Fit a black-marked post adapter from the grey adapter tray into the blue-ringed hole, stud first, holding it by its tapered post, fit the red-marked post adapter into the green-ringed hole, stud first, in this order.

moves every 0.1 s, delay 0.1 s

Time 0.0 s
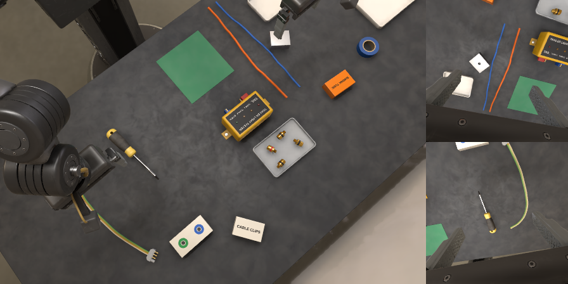C578 R444662263500600500426500433110e389589293 L551674362499600500426499433110e541594423

hold
B504500494
B514500479
B527499461
R500503495 L500502495 B536498447
R499504494 L500502493 B539498444
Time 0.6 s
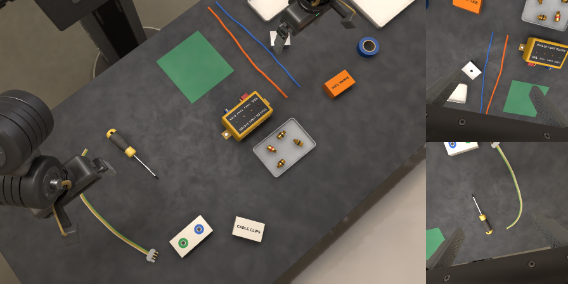C578 R434661254500600500420500440110e382589289 L550674341499600499420499440110e547594403

B535498451
B525499464
R500496505 B512500483
R502496505 L501498507
R502497505
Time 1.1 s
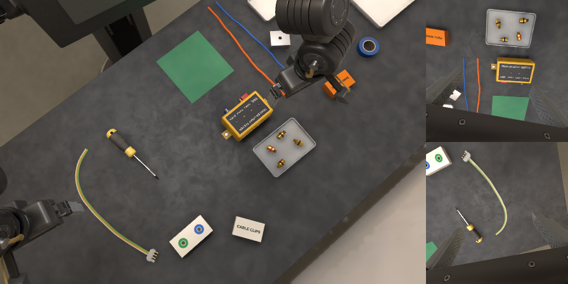C578 R423662243500600500414500449110e375589284 L548674318500600500414500449110e550594380

hold
hold
hold
hold
hold
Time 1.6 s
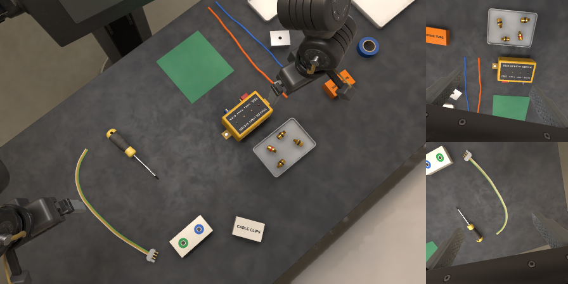C578 R423662243500600500414500449110e375589284 L548674318499600500414500449110e551594380

hold
hold
hold
L501504497500504500460
L503508495499509501460
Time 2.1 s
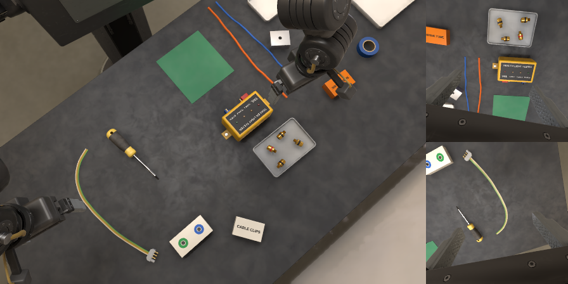C578 R423662243500600500414500449110e375589284 L548675318499600500413499450110e551594380

L503511494498514501460
L503509494498517501500
L502508494498520501460
L501506495497522501460
L501507495497524502462e508509501
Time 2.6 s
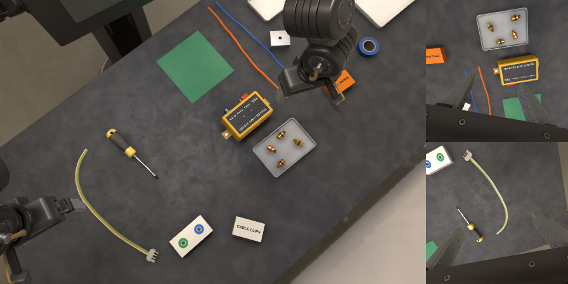C578 R423662243500600500414500449110e375589284 L549679315497600497402496478062e552596379

L502507495496525501500
L502508494496527501500e509511501
L502508494495530501500e509511501
L502509494495532501500
L502509493494534500500e508510502
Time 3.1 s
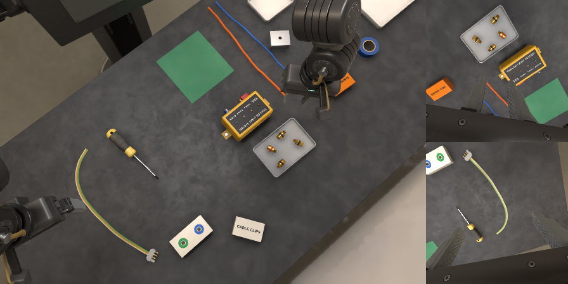C578 R423662243500600500414500449110e375589284 L550683312492599492404495526032e556601380

L503510493494535499500e508512501
L503510493493535499500e507510502
L503510493493535499500e506507503
L502510493492536499500e508511502
L502509493492535498500e508511502
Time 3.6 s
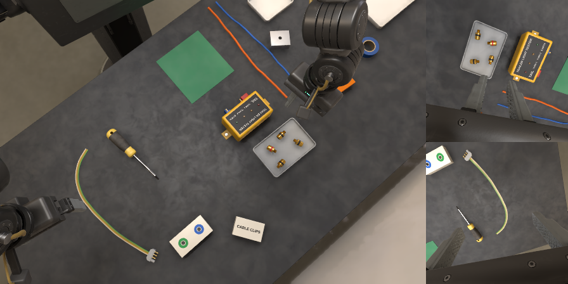C578 R423662243500600500414500449110e375589284 L552688309487598486436502577032e560606380

L502509493491535498500
L502509493491535497500
L503510493491535497500e507512502
L503510493490535496500
L503510493490535496500
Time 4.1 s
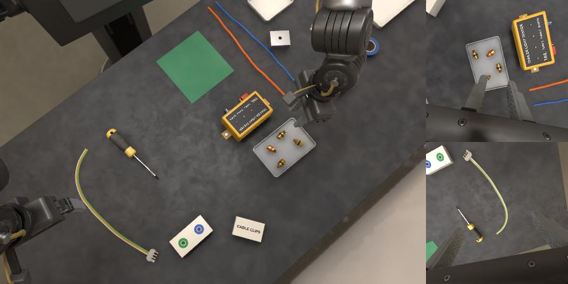C578 R423662243500600500414500449110e375589284 L553693305482596481491518598032e563612381

L502509493489535495500e506510501
L502509493489535495500e506511501
L502510493489534495500
L502509492489534494500
L502509493488534494500e505511501
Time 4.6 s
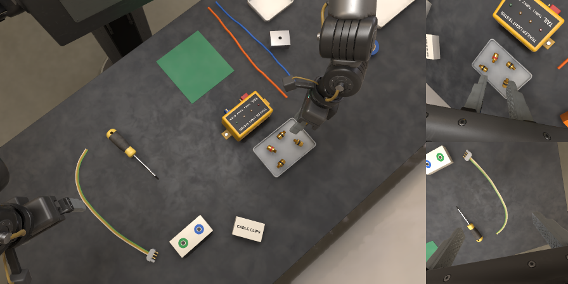C578 R423662243500600500414500449110e375589284 L554698301477594475548533581032e565615381

L502509493487533494500
L503510493487533493500e506513502
L503510493487533493500e505512500
L503510493487533492500
L502509493487532492500e504510501
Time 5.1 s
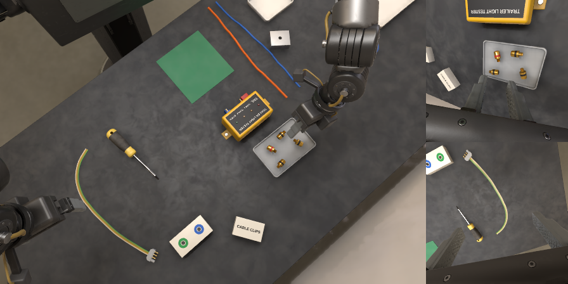C578 R423662243500600500414500449110e375589284 L555702298472591469586538533032e567621381

L502509494487530492500e504511501
L502508494487529492500e504510502
L502507494487527492500e503508501
L502507494488526492500e503510500
L502507495489524493500
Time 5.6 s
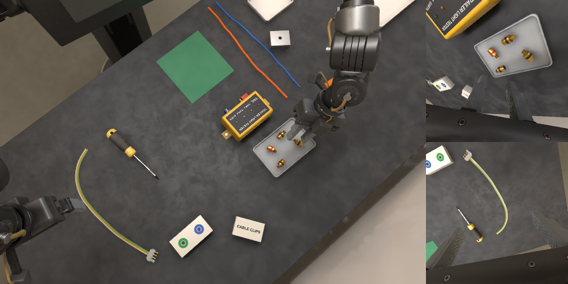C578 R423662243500600500414500449110e375589284 L556706295468588464595526481032e569626381

L502507495489522493500
L502507495489521493500
L502506495490520493500
L502507495491519494500e502511499
L502508494491517494500
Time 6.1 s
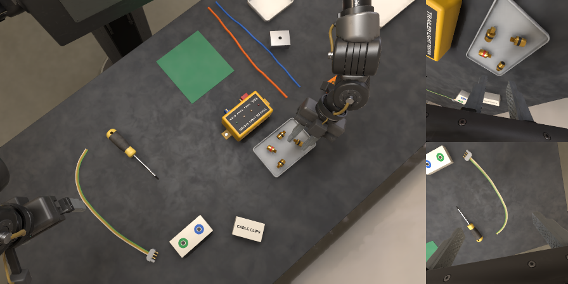C578 R423662243500600500414500449110e375589284 L557710292465585461583509445032e569629380

L503510494492513495500
L503509493494510496500
L502507496
hold
hold
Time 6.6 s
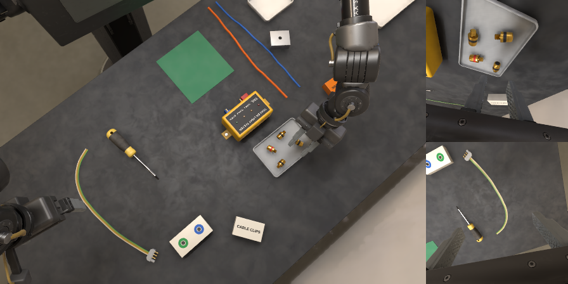C578 R423662243500600500414500449110e375589284 L558713290464584460574500433032e569633378

hold
L496505497500500500489
L492512493
L487522488
L486528485
L487529487500501500500
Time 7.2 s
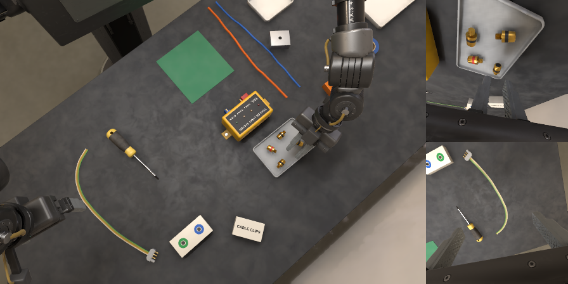C578 R423662243500600500414500449110e375589284 L555719287464584460574500433021e567638373

L491526491
L495519495
L497513497
L499506499
hold
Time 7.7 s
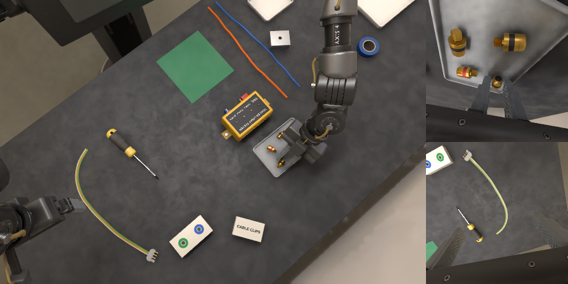C578 R423662243500600500414500449110e375589284 L552730283463584460574500432021e565644369

L500500500
L500500500500500500479
hold
hold
hold
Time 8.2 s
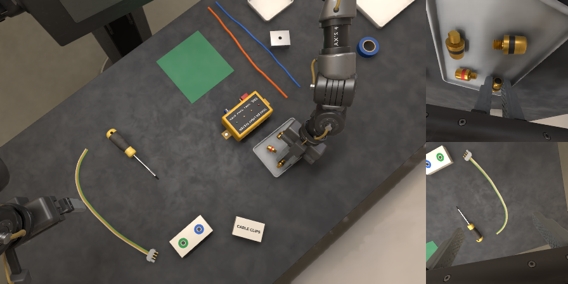C578 R423662243500600500414500449110e375589284 L552730283463584460574500432015e565644369

L500499500
L500497500
L500493500
L500484500
L500477501
L500475501
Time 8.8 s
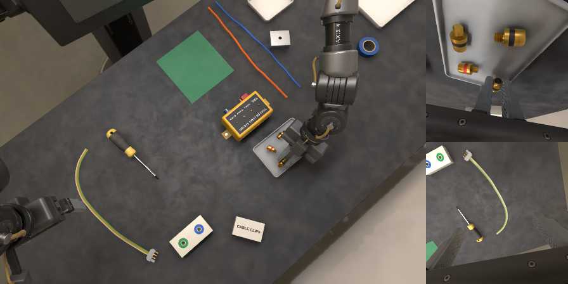C578 R423662243500600500414500449110e375589284 L552725283463584460574500433015e565641370

L499477500
L499486500
hold
hold
L501500500
hold
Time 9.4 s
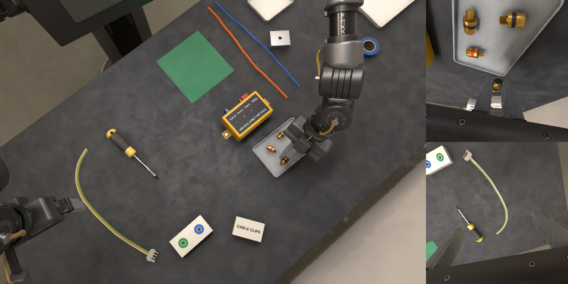C578 R423662243500600500414500449110e375589284 L552719283463584460574500432015e565637371

hold
L494494496500499501500
L489489491500497502500
L483483486502490505500
L481482485505483509500
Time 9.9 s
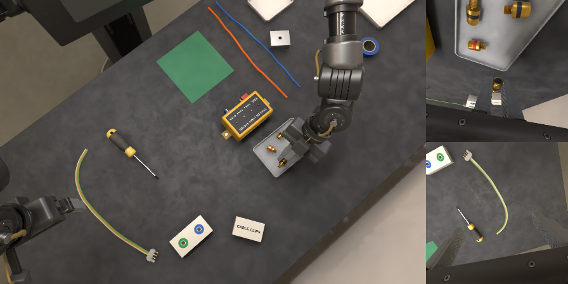C578 R423662243500600500414500449110e375589284 L548715280463583459577503437015e564636370

L481482485507476514500
L483485486508472517500
L484487486508471518500
L482489486509471519500
L481490485509471519500
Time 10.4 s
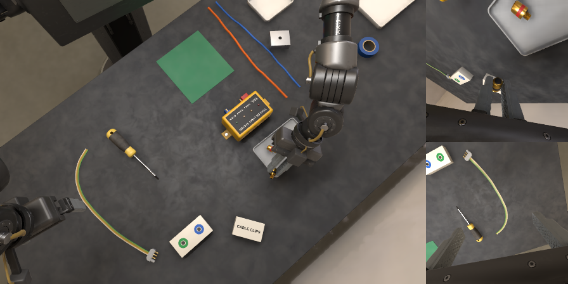C578 R423662243500600500414500449110e375589284 L539708273461579453592533479015e564639368

L480492485509472520500
L481493484509472520500
L481495484510472521500
L481496484510473521500
L480497484510473522500
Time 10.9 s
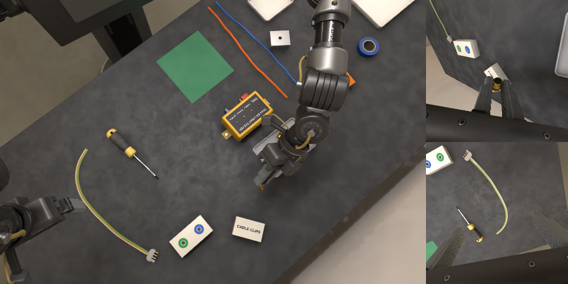C578 R423662243500600500414500449110e375589284 L530705265458573446573562528015e562646365

L480497484510474522500e494512492
L480498485510474522500e494514492
L480498484510475523500
L480499484511475524500
L481500484511476524500
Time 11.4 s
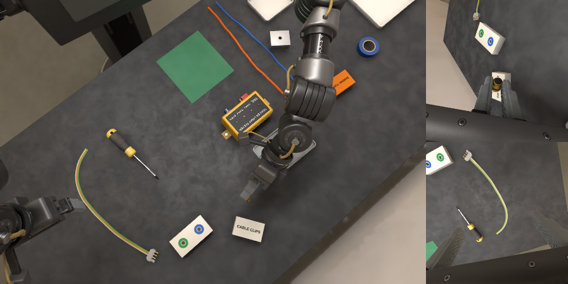C578 R423662243500600500414500449110e375589284 L520704257456567440525573563015e558654361

L480499484511476524500
L480500485511476525500
L480501485511477525500
L481502485511477525500
L481502484511478525500
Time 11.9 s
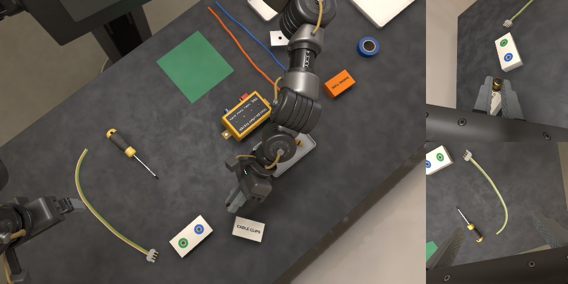C578 R423662243500600500414500449110e375589284 L511704249455560434468558575015e553663356

L481504484511478527500
L481505485511479527500
L481507486511480527500
L482508486511481525500
L480513484510484523500
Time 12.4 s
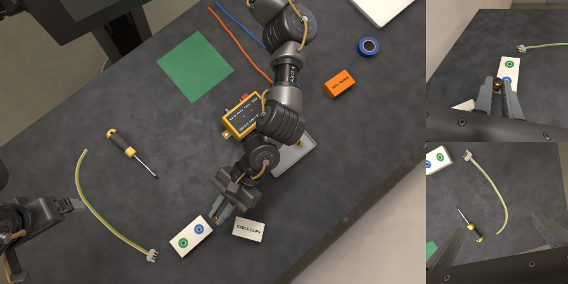C578 R423662243500600500414500449110e375589284 L501707242453553429425518563015e544674352

L478515483508487518500
L480515484504493511500
L484511488501497504500
L492506493
hold
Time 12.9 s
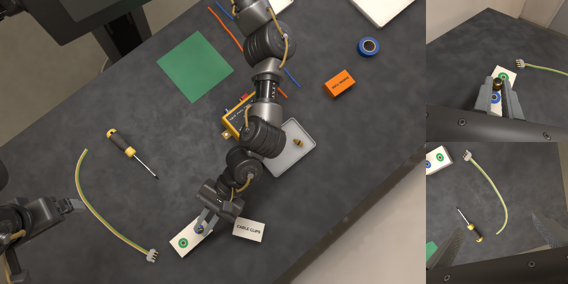C578 R423662243500600500414500449110e375589284 L493713235453550427416500555015e535680347

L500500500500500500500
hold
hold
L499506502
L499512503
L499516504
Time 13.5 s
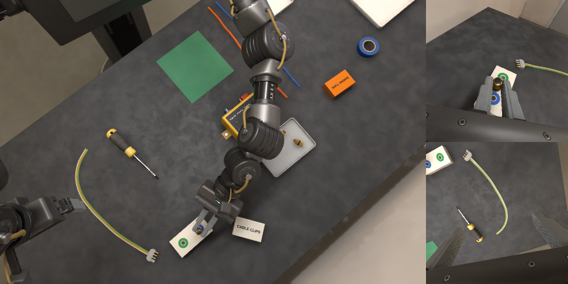C578 R423662243500600500414500449110e375589284 L493715235453550427416500555015e534681347

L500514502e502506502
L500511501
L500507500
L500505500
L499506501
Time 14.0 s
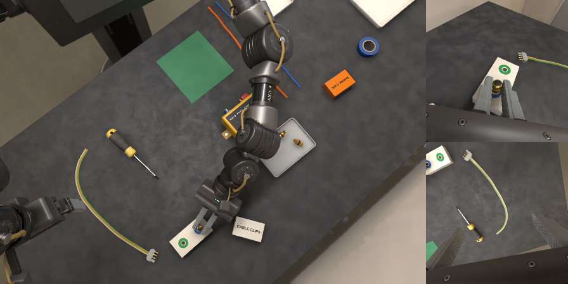C578 R423662243500600500414500449110e375589284 L493721236453550427416500555016e535683348

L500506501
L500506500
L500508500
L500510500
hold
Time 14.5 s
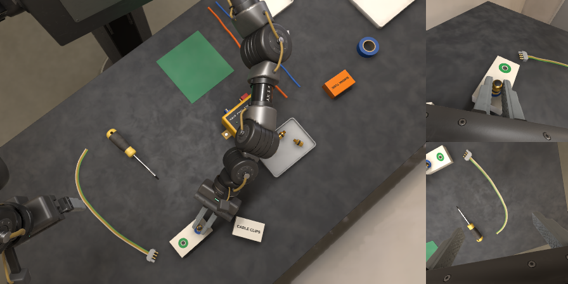C578 R423662244500600500414500449110e375589284 L492722236452548427416500555016e534684348

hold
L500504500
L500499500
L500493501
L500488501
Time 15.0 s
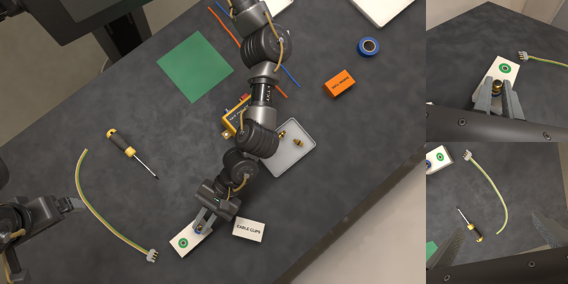C578 R423662243500600500414500449110e375589284 L492722236453550427416500555016e535684348

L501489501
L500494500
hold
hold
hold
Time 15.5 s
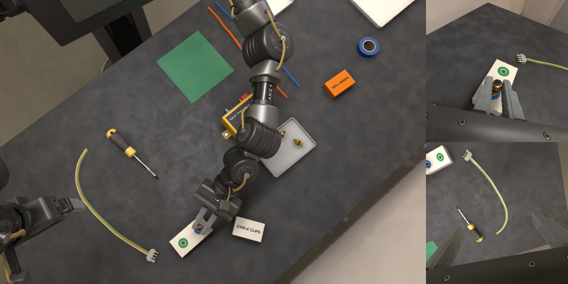C578 R423662243500600500414500449110e375589284 L492718236453550427416500555016e535682348

L499502500
L498506499
L498508498
L499507498
L500506500
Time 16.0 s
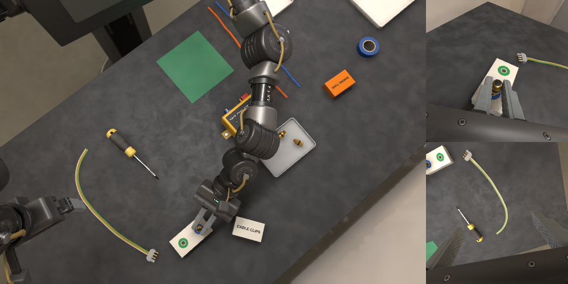C578 R423662243500600500414500449110e375589284 L492720235453550427416500555016e534683347

L500505501
L500505501
L500506500
L500508500
L500510500
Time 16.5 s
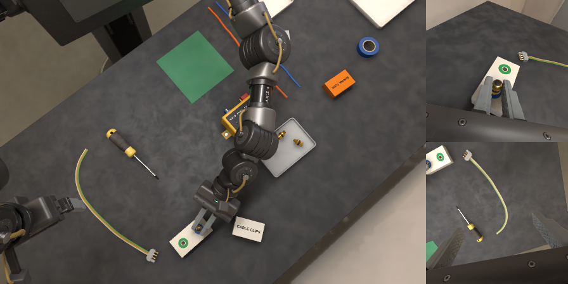C578 R423662244500600500414500449110e375589284 L492722235452549427416500555016e533684348

hold
hold
hold
hold
hold
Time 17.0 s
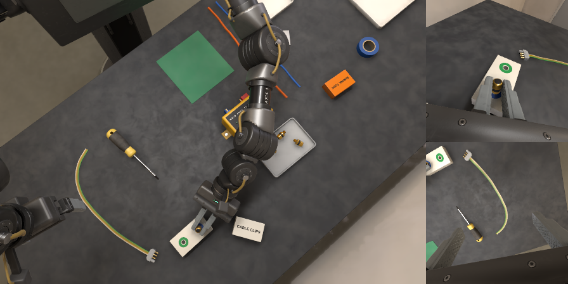C578 R423662243500600500414500449110e375589284 L492724235452549427416500555016e533685348

L501497500
L501491501
L501485500
L500484501
L499489500
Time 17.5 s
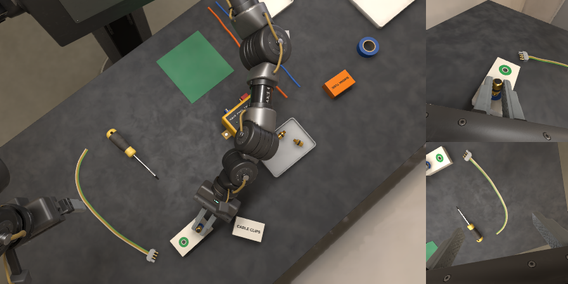C578 R423662243500600500414500449110e375589284 L492720235453550427416500555016e534683347

hold
hold
L500500500499500500500
hold
hold
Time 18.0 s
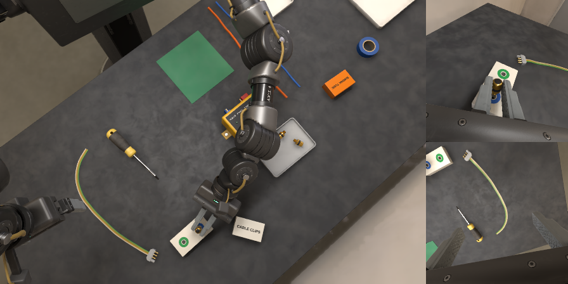C578 R423662243500600500414500449110e375589284 L492718235453549427416500555016e534683348

L500496501498500502500
L501494501495500503500
L501492502492500504500
L502492503491500505500
L501491503491500505500
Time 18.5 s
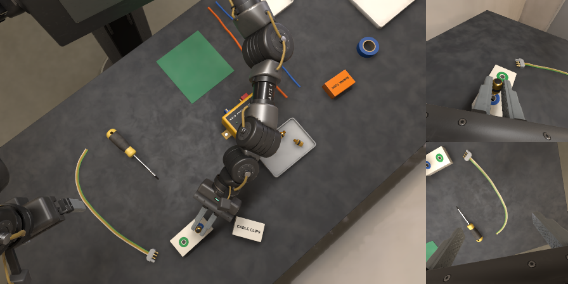C578 R423662243500600500414500449110e375589284 L492716236451542424416501555016e537687351

L501492502493500504500
L500495501496500502500
L500498501498500501500
hold
hold
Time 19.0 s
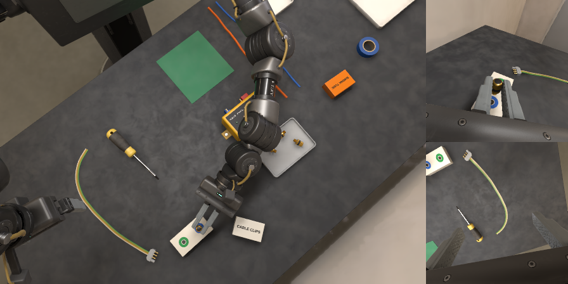C578 R423662243500600500414500449110e375589284 L492713237449533421416502554016e538690354

hold
L499491500500500499500
L499483500500501497500
L501478501498502489500
L502481503497504480500
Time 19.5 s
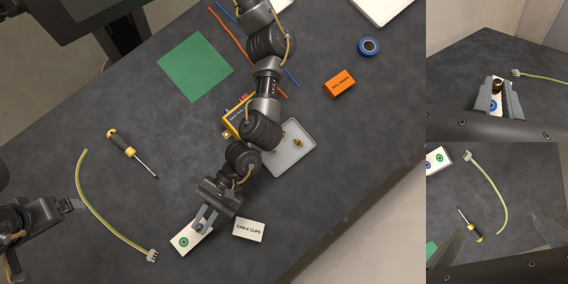C578 R423662243500600500414500449110e375589284 L492709237450535421417507555016e539687353

L503485508496507473500
L504490512496509470500e515468499
L505496517496510468500e515469500
L505500519497511467500e513469500
L505504521498513466500
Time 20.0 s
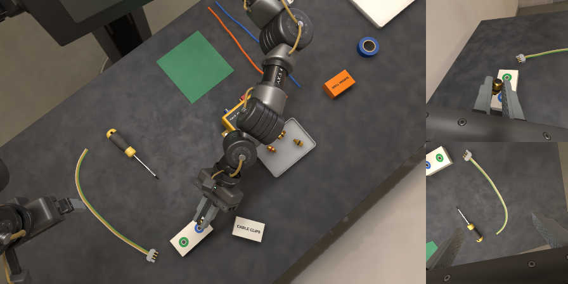C578 R423662243500600500414500449110e375589284 L494704243462553424440549564016e546672352

L506506521499515466500
L506507521500516467500
L505507521501517468500
L505506521502518468500
L506506521503519468500
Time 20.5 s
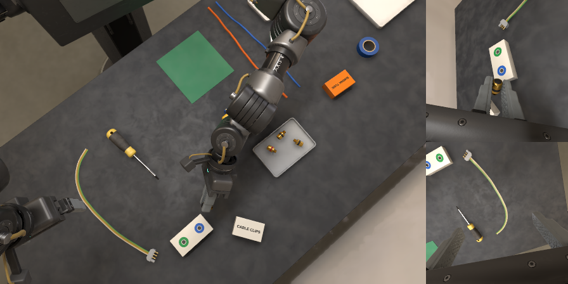C578 R423662243500600500414500449110e375589284 L497707253476570432494569573016e548659351

L506507521504520469500
L506508521506521470500
L506509521507522472500
L505510520508523472500
L505512519509523473500e484476490
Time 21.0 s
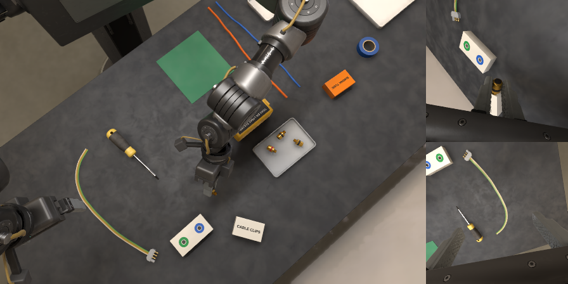C578 R423662243500600500414500449110e375589284 L500712263493583445552550569016e544646347

L505514516510524474500
L504517513511524475500
L503520510512524477500
L503523507511522480500
L503526504509518484500
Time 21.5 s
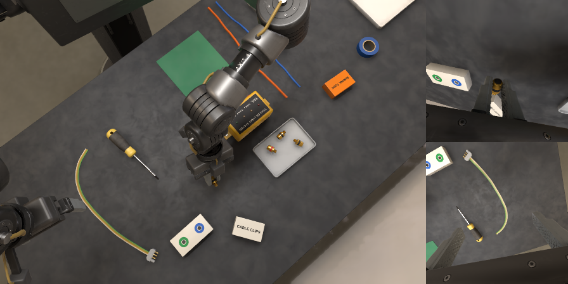C578 R423662243500600500414500449110e375589284 L502721269510591460589510544016e533640341

L501526503506511491500
L500523501
L500516500
L500511500500500500510
L500505500499500500508
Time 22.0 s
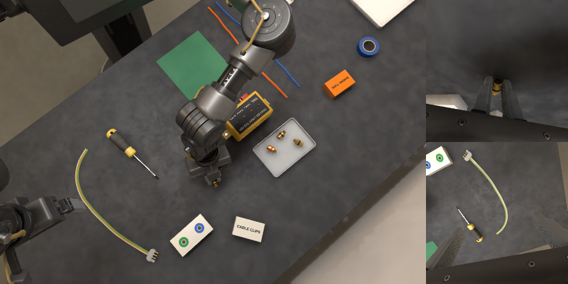C578 R423662243500600500414500449110e375589284 L503731270514592464593500536016e529645338

hold
hold
hold
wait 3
L500499500498500499500
L500499500495499497500
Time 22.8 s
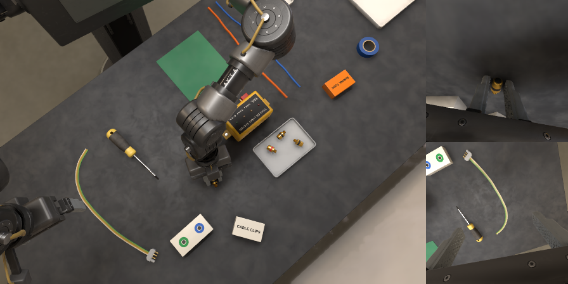C578 R423662243500600500414500449110e375589284 L502731270514592464593500536024e529645338

L500499501490499496500
L499499501487499495500
L500499501485499494500
L499499500485499494500
L500500501488500495500
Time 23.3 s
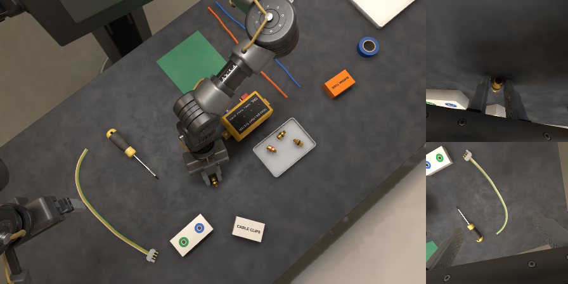C578 R423662243500600500414500449110e375589284 L502731270521582447593500537024e532647339

L499500500492500497500
L500500500
hold
hold
L500499500500500500476
hold
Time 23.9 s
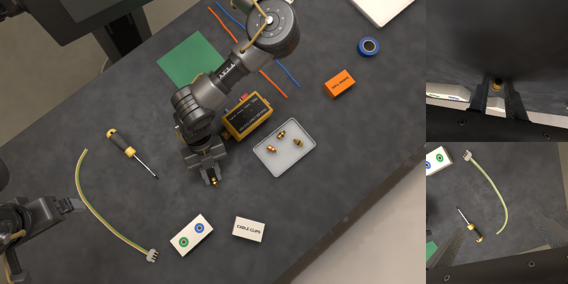C578 R423662243500600500414500449110e375589284 L502731270524576440593500538024e532648340

hold
hold
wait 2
L500499500
L500496500
L500489500e499489500
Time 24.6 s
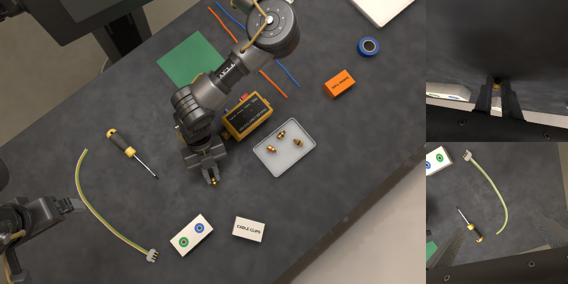C578 R423662243500600500414500449110e375589284 L502730270524576440593500538015e532648340

L500480500
L500476500
L500475501
L500482501
hold
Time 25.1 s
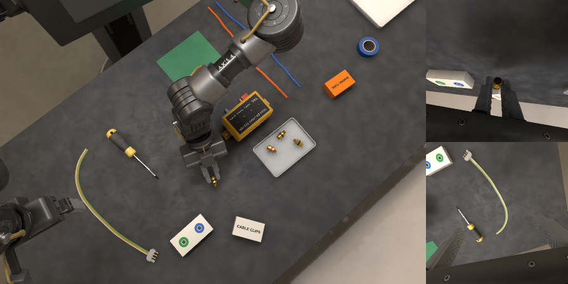C578 R423662243500600500414500449110e375589284 L502720270524576440593500537015e532640340

L500498500
hold
hold
L500493495499499501500
L499486491498497503500
L498483489496493509500
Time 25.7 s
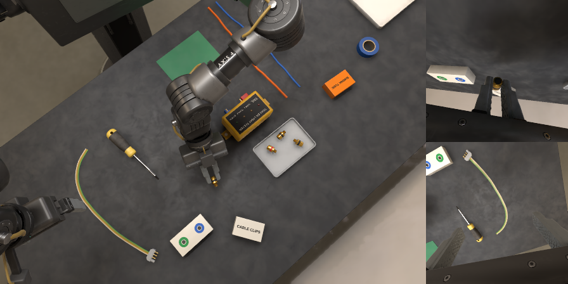C578 R423662243500600500414500449110e375589284 L502717268524576439592502539015e532639340

L497486491495489516500
L498488492494486521500
L498488492493484523500
L497488491493483526500
L496488490494482528500
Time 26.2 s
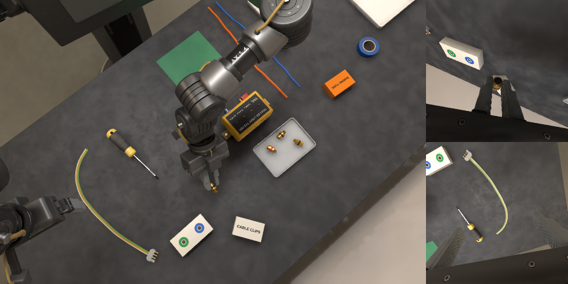C578 R423662243500600500414500449110e375589284 L501711264513576436574536557015e539641344

L496488489495481530500e515510508
L495488488496480531500
L495489486497480531500
L496491486498480531500
L495494485500480532500
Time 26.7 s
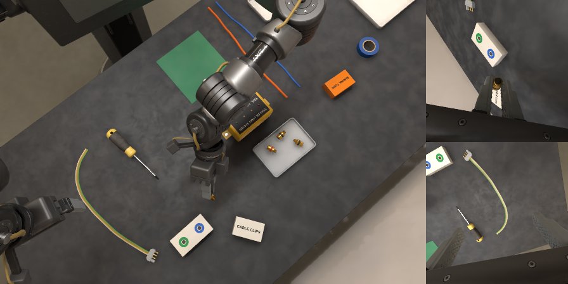C578 R423662243500600500414500449110e375589284 L498705258496574433524566572015e544648348

L495496484501480532500
L495498483502481532500
L496500484503481531500
L496502484504481532500
L495504485505482532500
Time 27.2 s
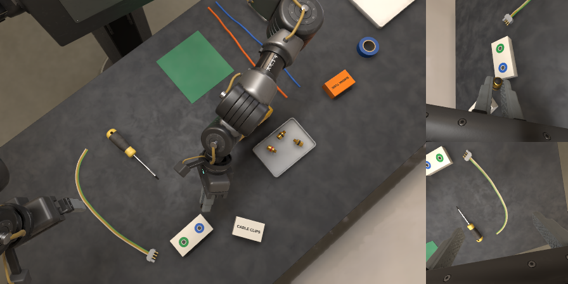C578 R423662243500600500414500449110e375589284 L496705250479570432463558572015e545659348

L495505486506483531500
L496506487507484529500
L496507488508485528500
L496508490508487526500
L496510490508488523500
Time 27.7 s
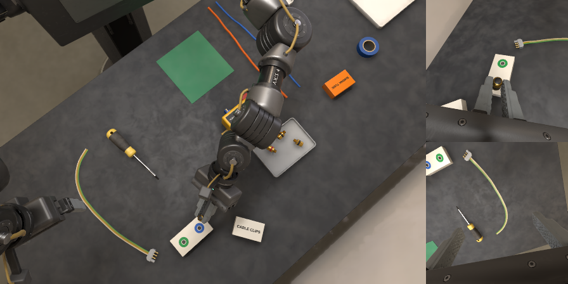C578 R423662243500600500414500449110e375589284 L494708243463564433424521562015e541669347

L496512488507490520500
L497514487505493513500
L498514487
L499510491
hold
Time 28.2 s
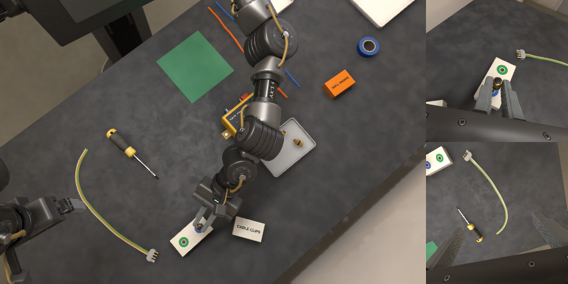C578 R423662243500600500414500449110e375589284 L493715237457562434416501555015e534673344

hold
hold
hold
L500507500
L499513500500500501500
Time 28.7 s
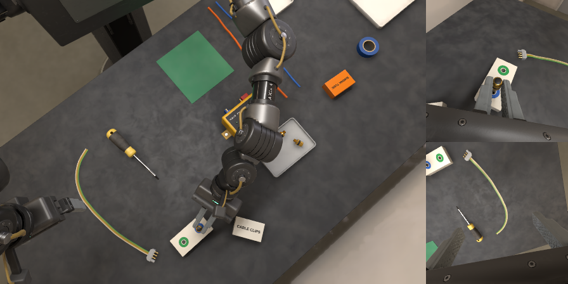C578 R423662243500600500414500449110e375589284 L493715237458561433416501554015e534674344

L499516501
L500512500
L500508500
hold
hold
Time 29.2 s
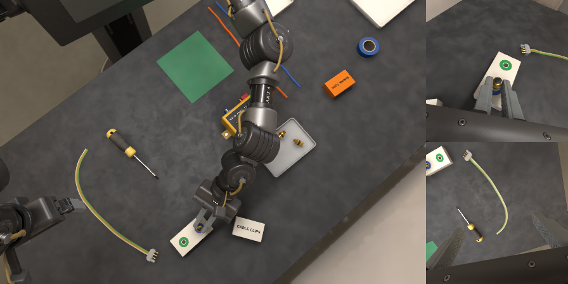C578 R423662243500600500414500449110e375589284 L493721237457561433416500554015e533677344

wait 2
L500500500
L500502500
L500504500
L500505500
L500504500
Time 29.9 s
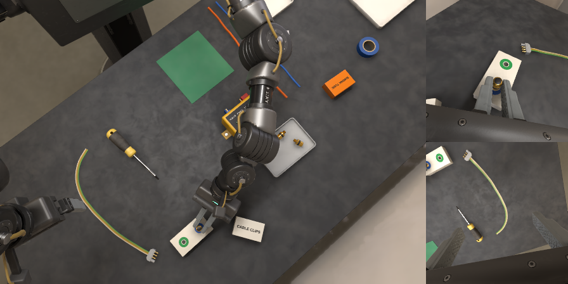C578 R423662243500600500414500449110e375589284 L493722237457561434416500554015e532677344

L500504500
L500504501
L500504501
hold
L500501500
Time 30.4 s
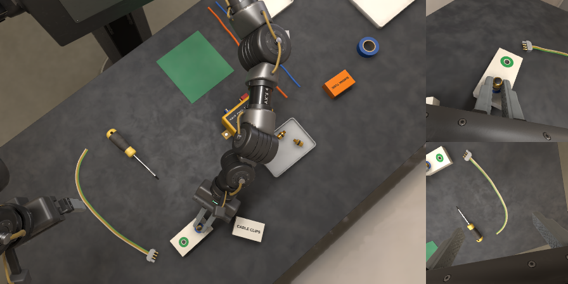C578 R423662243500600500414500449110e375589284 L493724237457561433416501554015e532678345

hold
hold
L500501500500500500517
hold
hold
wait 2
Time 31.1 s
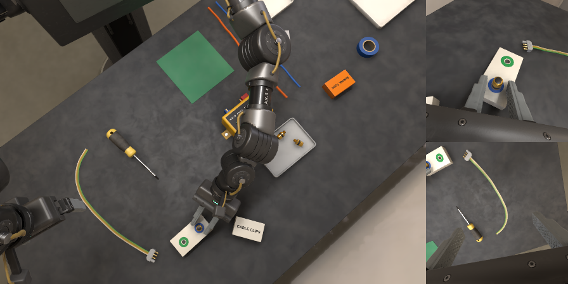C578 R423662243500600500414500449110e375589284 L493724237457561433416501554032e532679345

hold
L501495501
L502487503e508491502
L505475508500501497500
L510464515499502493500
L516464522498505485500
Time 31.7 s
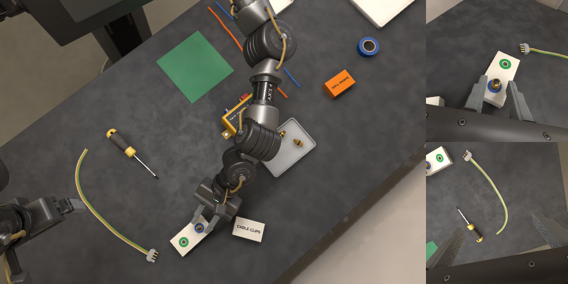C578 R423662243500600500414500449110e375589284 L495715240459562434417504555032e537674346

L520474528498510475500
L523486531499513468500
L524493533500515466500
L524497534502516466500
L525499534504517466500
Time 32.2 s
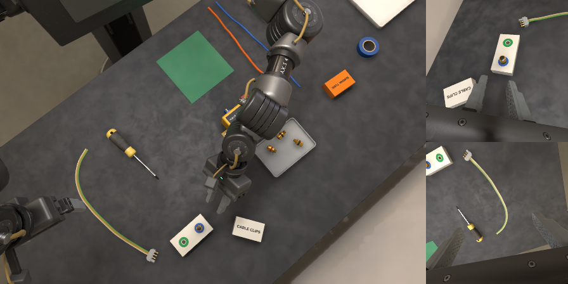C578 R423662243500600500414500449110e375589284 L505708255480576439442541570032e548660351

L526500535506518467500
L525501535507519468500
L525501535509519469500e502463502
L525501535511520469500e498452501
L525501535513520470500e492447499
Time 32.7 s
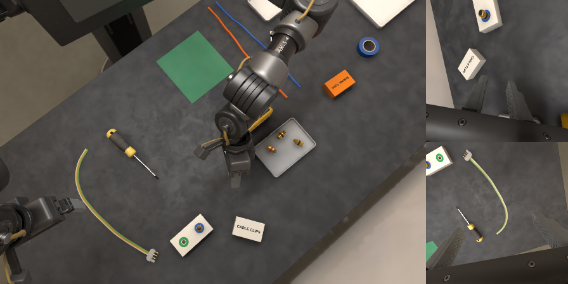C578 R423662243500600500414500449110e375589284 L517708272507586450493550586032e550643353

L524502536514521471500e487447498
L524505536516520472500e482454496
L525506535517520474500e479460495
L523508533518518477500e480472494
L522508531517516480500e480478493
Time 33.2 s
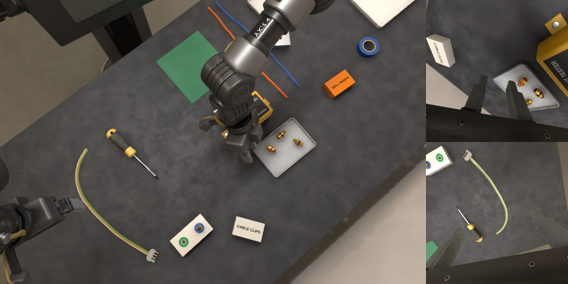C578 R423662243500600500414500449110e375589284 L529710289533588466541519589032e543622352

L518509528514512485500e486485495
L515507523509507491500e496492500
L510506516504503496500e502498502
Le502500502
L501501502
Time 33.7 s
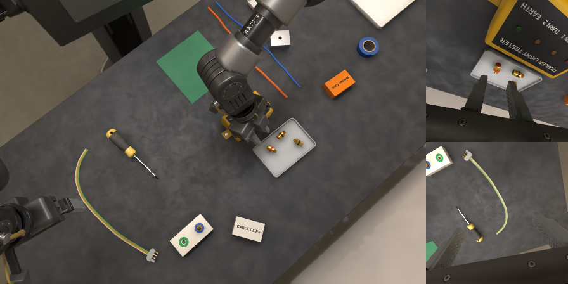C578 R423662243500600500414500449110e375589284 L536714299542587473553500585032e541618351

hold
hold
L504505498
L509513495
L514522491
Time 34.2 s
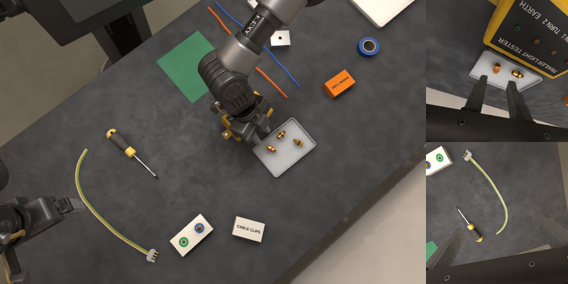C578 R423662243500600500414500449110e375589284 L537716298542587474553500585032e541620351

L516528489
L514529491500500499500
L509526494
L505519496
L503513498
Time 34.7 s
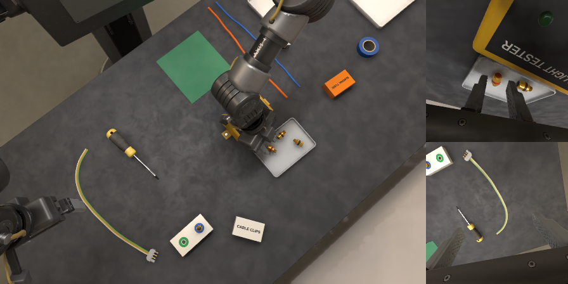C578 R423662243500600500414500449110e375589284 L543728294543586474553499585032e543631349

L501507499
hold
hold
L500499500500500500468
hold
hold
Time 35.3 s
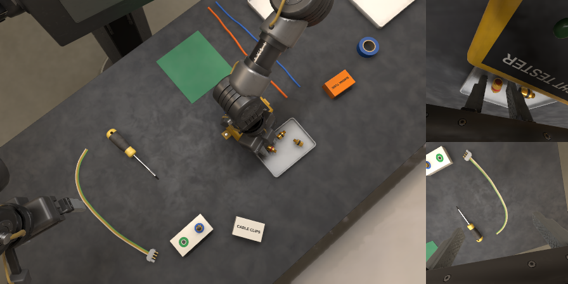C578 R423662243500600500414500449110e375589284 L543730293543586474553500585029e543632348

hold
hold
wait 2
L500497501
L500493501
L500484500
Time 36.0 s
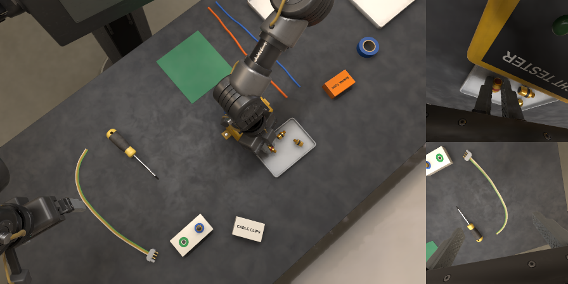C578 R423662243500600500414500449110e375589284 L543729294543586474553500585015e543631349

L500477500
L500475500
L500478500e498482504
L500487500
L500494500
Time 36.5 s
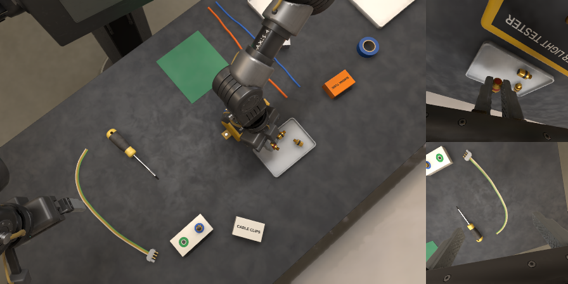C578 R423662243500600500414500449110e375589284 L543719293543586474553500585015e543624351

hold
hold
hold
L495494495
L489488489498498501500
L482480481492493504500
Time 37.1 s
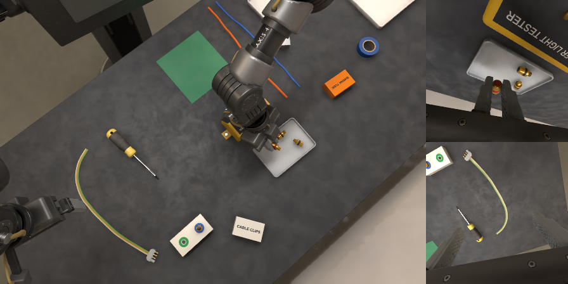C578 R423662243500600500414500449110e375589284 L542718292543586474553500585015e541623350

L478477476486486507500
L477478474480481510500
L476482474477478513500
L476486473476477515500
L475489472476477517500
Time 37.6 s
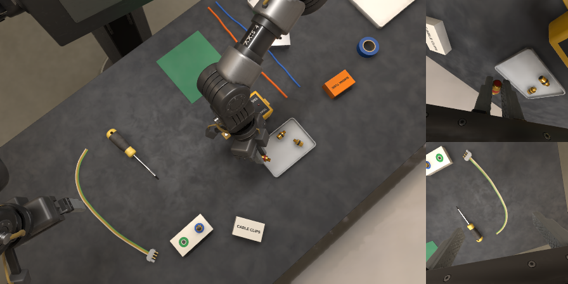C578 R423662243500600500414500449110e375589284 L531708281539583461524532592015e538622348

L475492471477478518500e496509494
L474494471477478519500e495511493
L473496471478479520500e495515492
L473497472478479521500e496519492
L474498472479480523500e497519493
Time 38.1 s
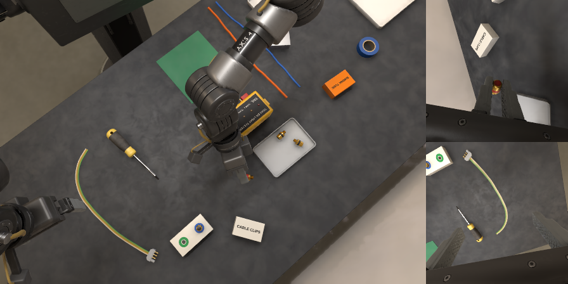C578 R423662243500600500414500449110e375589284 L519705266531576444476564573015e536628345

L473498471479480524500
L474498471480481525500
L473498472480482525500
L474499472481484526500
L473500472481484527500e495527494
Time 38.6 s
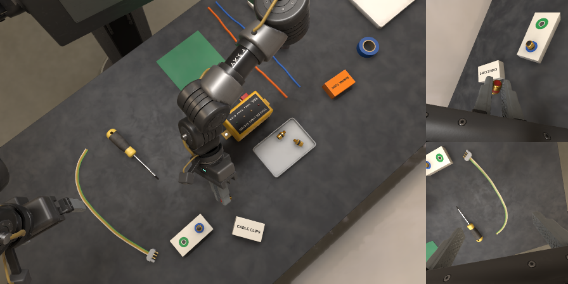C578 R423662243500600500414500449110e375589284 L506704252523566428430563534015e534640341

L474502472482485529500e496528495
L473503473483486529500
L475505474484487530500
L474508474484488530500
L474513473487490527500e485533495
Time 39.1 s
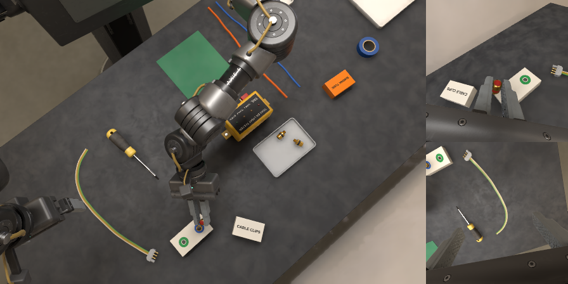C578 R423662243500600500414500449110e375589284 L493705238514552416403524499015e530656339

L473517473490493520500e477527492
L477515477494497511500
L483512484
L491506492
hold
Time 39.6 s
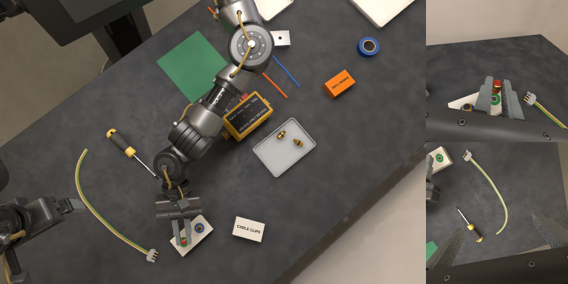C578 R423662243500600500414500449110e375589284 L483712227510545411401500489015e520665335

L500500500500500500500
hold
hold
L499507500
L500513500
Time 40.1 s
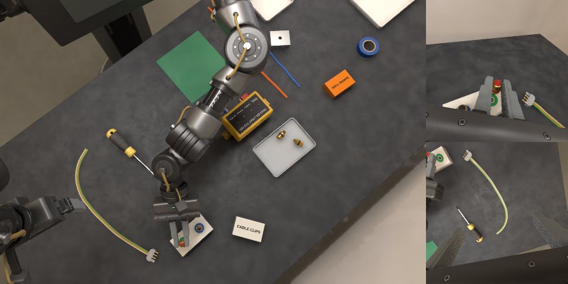C578 R423662243500600500414500449110e375589284 L482712227510545411401500489015e520666335

L500516500
L501513499
L500510499
L500508500
hold
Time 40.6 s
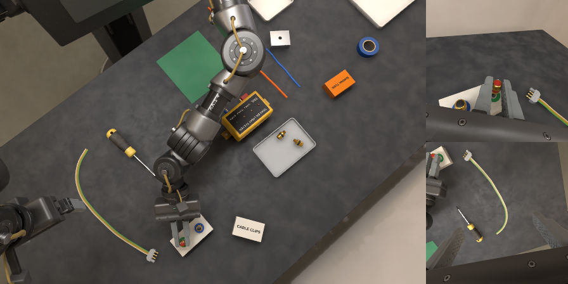C578 R423662243500600500414500449110e375589284 L482719227510545411401500489015e518669335

hold
hold
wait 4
L501499501
hold
hold
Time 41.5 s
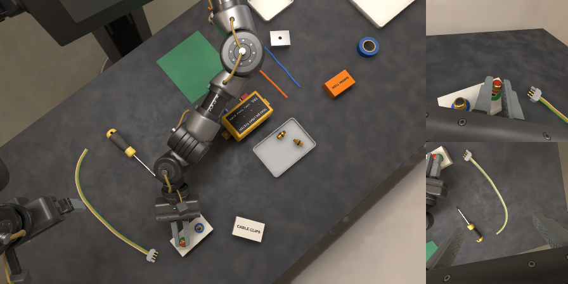C578 R423662243500600500414500449110e375589284 L482720227510545411401500489015e518670336

hold
L499501500
L499503500
L499504500
L500504500
L500505500
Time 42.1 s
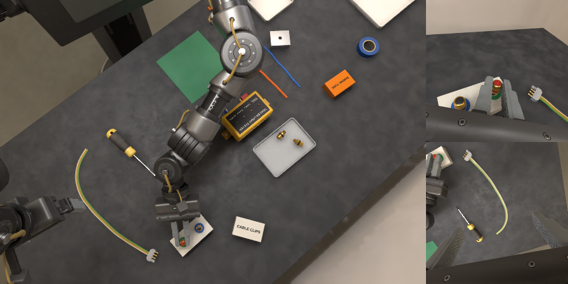C578 R423662243500600500414500449110e375589284 L482721227510545411401500489015e518670336

L500506500
L500505500e498499499
L500504501
hold
hold
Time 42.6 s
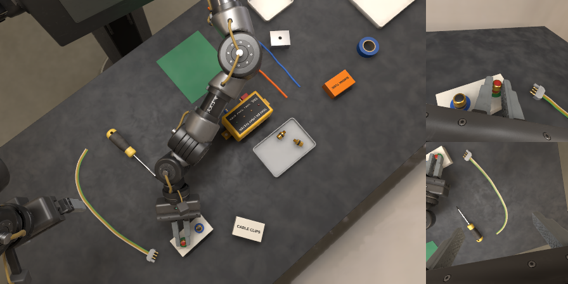C578 R423662243500600500414500449110e375589284 L482723227510545411401500489015e517671335

hold
L500501500500500500517
hold
hold
hold
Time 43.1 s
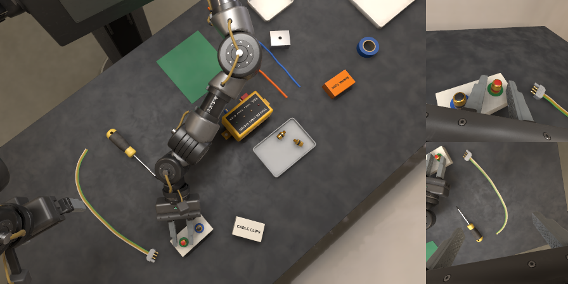C578 R423662243500600500414500449110e375589284 L482723227510545411401500489032e517671335

L499498500
L499492502
L499484505500500500528
L500472510
L500463514e520480504
L498461521e521480505
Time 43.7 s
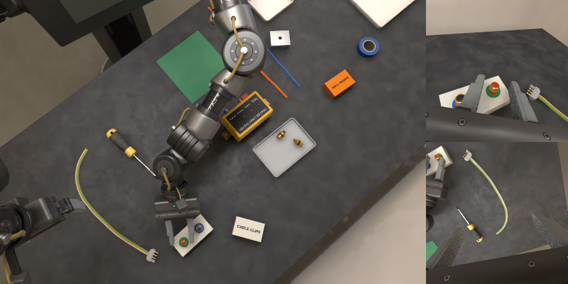C578 R423662243500600500414500449110e375589284 L482716229510545411401500489054e522666336

L498464525e520482506
L498474523e516490506
L499482516
L499492508
hold
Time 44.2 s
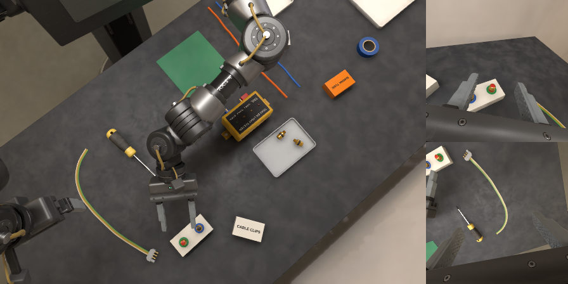C578 R423662243500600500414500449110e375589284 L481702239510545411401500489060e529661339

L500500500
hold
hold
hold
hold
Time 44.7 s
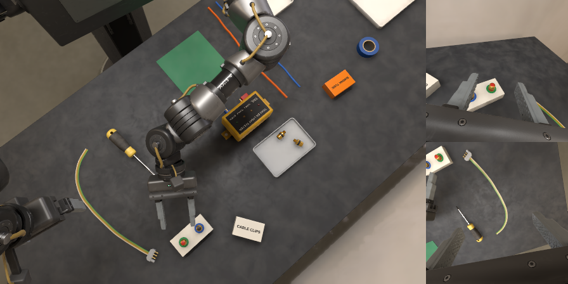C578 R423662243500600500414500449110e375589284 L481702239510545411401500489060e529661339

hold
hold
hold
hold
hold
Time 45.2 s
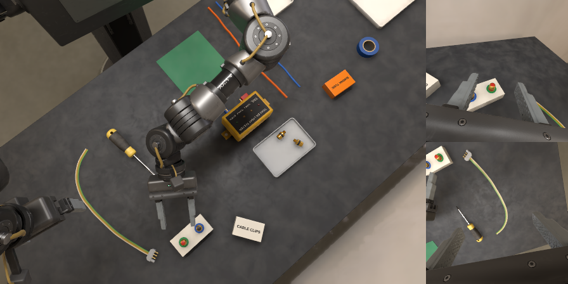C578 R423662243500600500414500449110e375589284 L481702239510545411401500489060e529661339

done
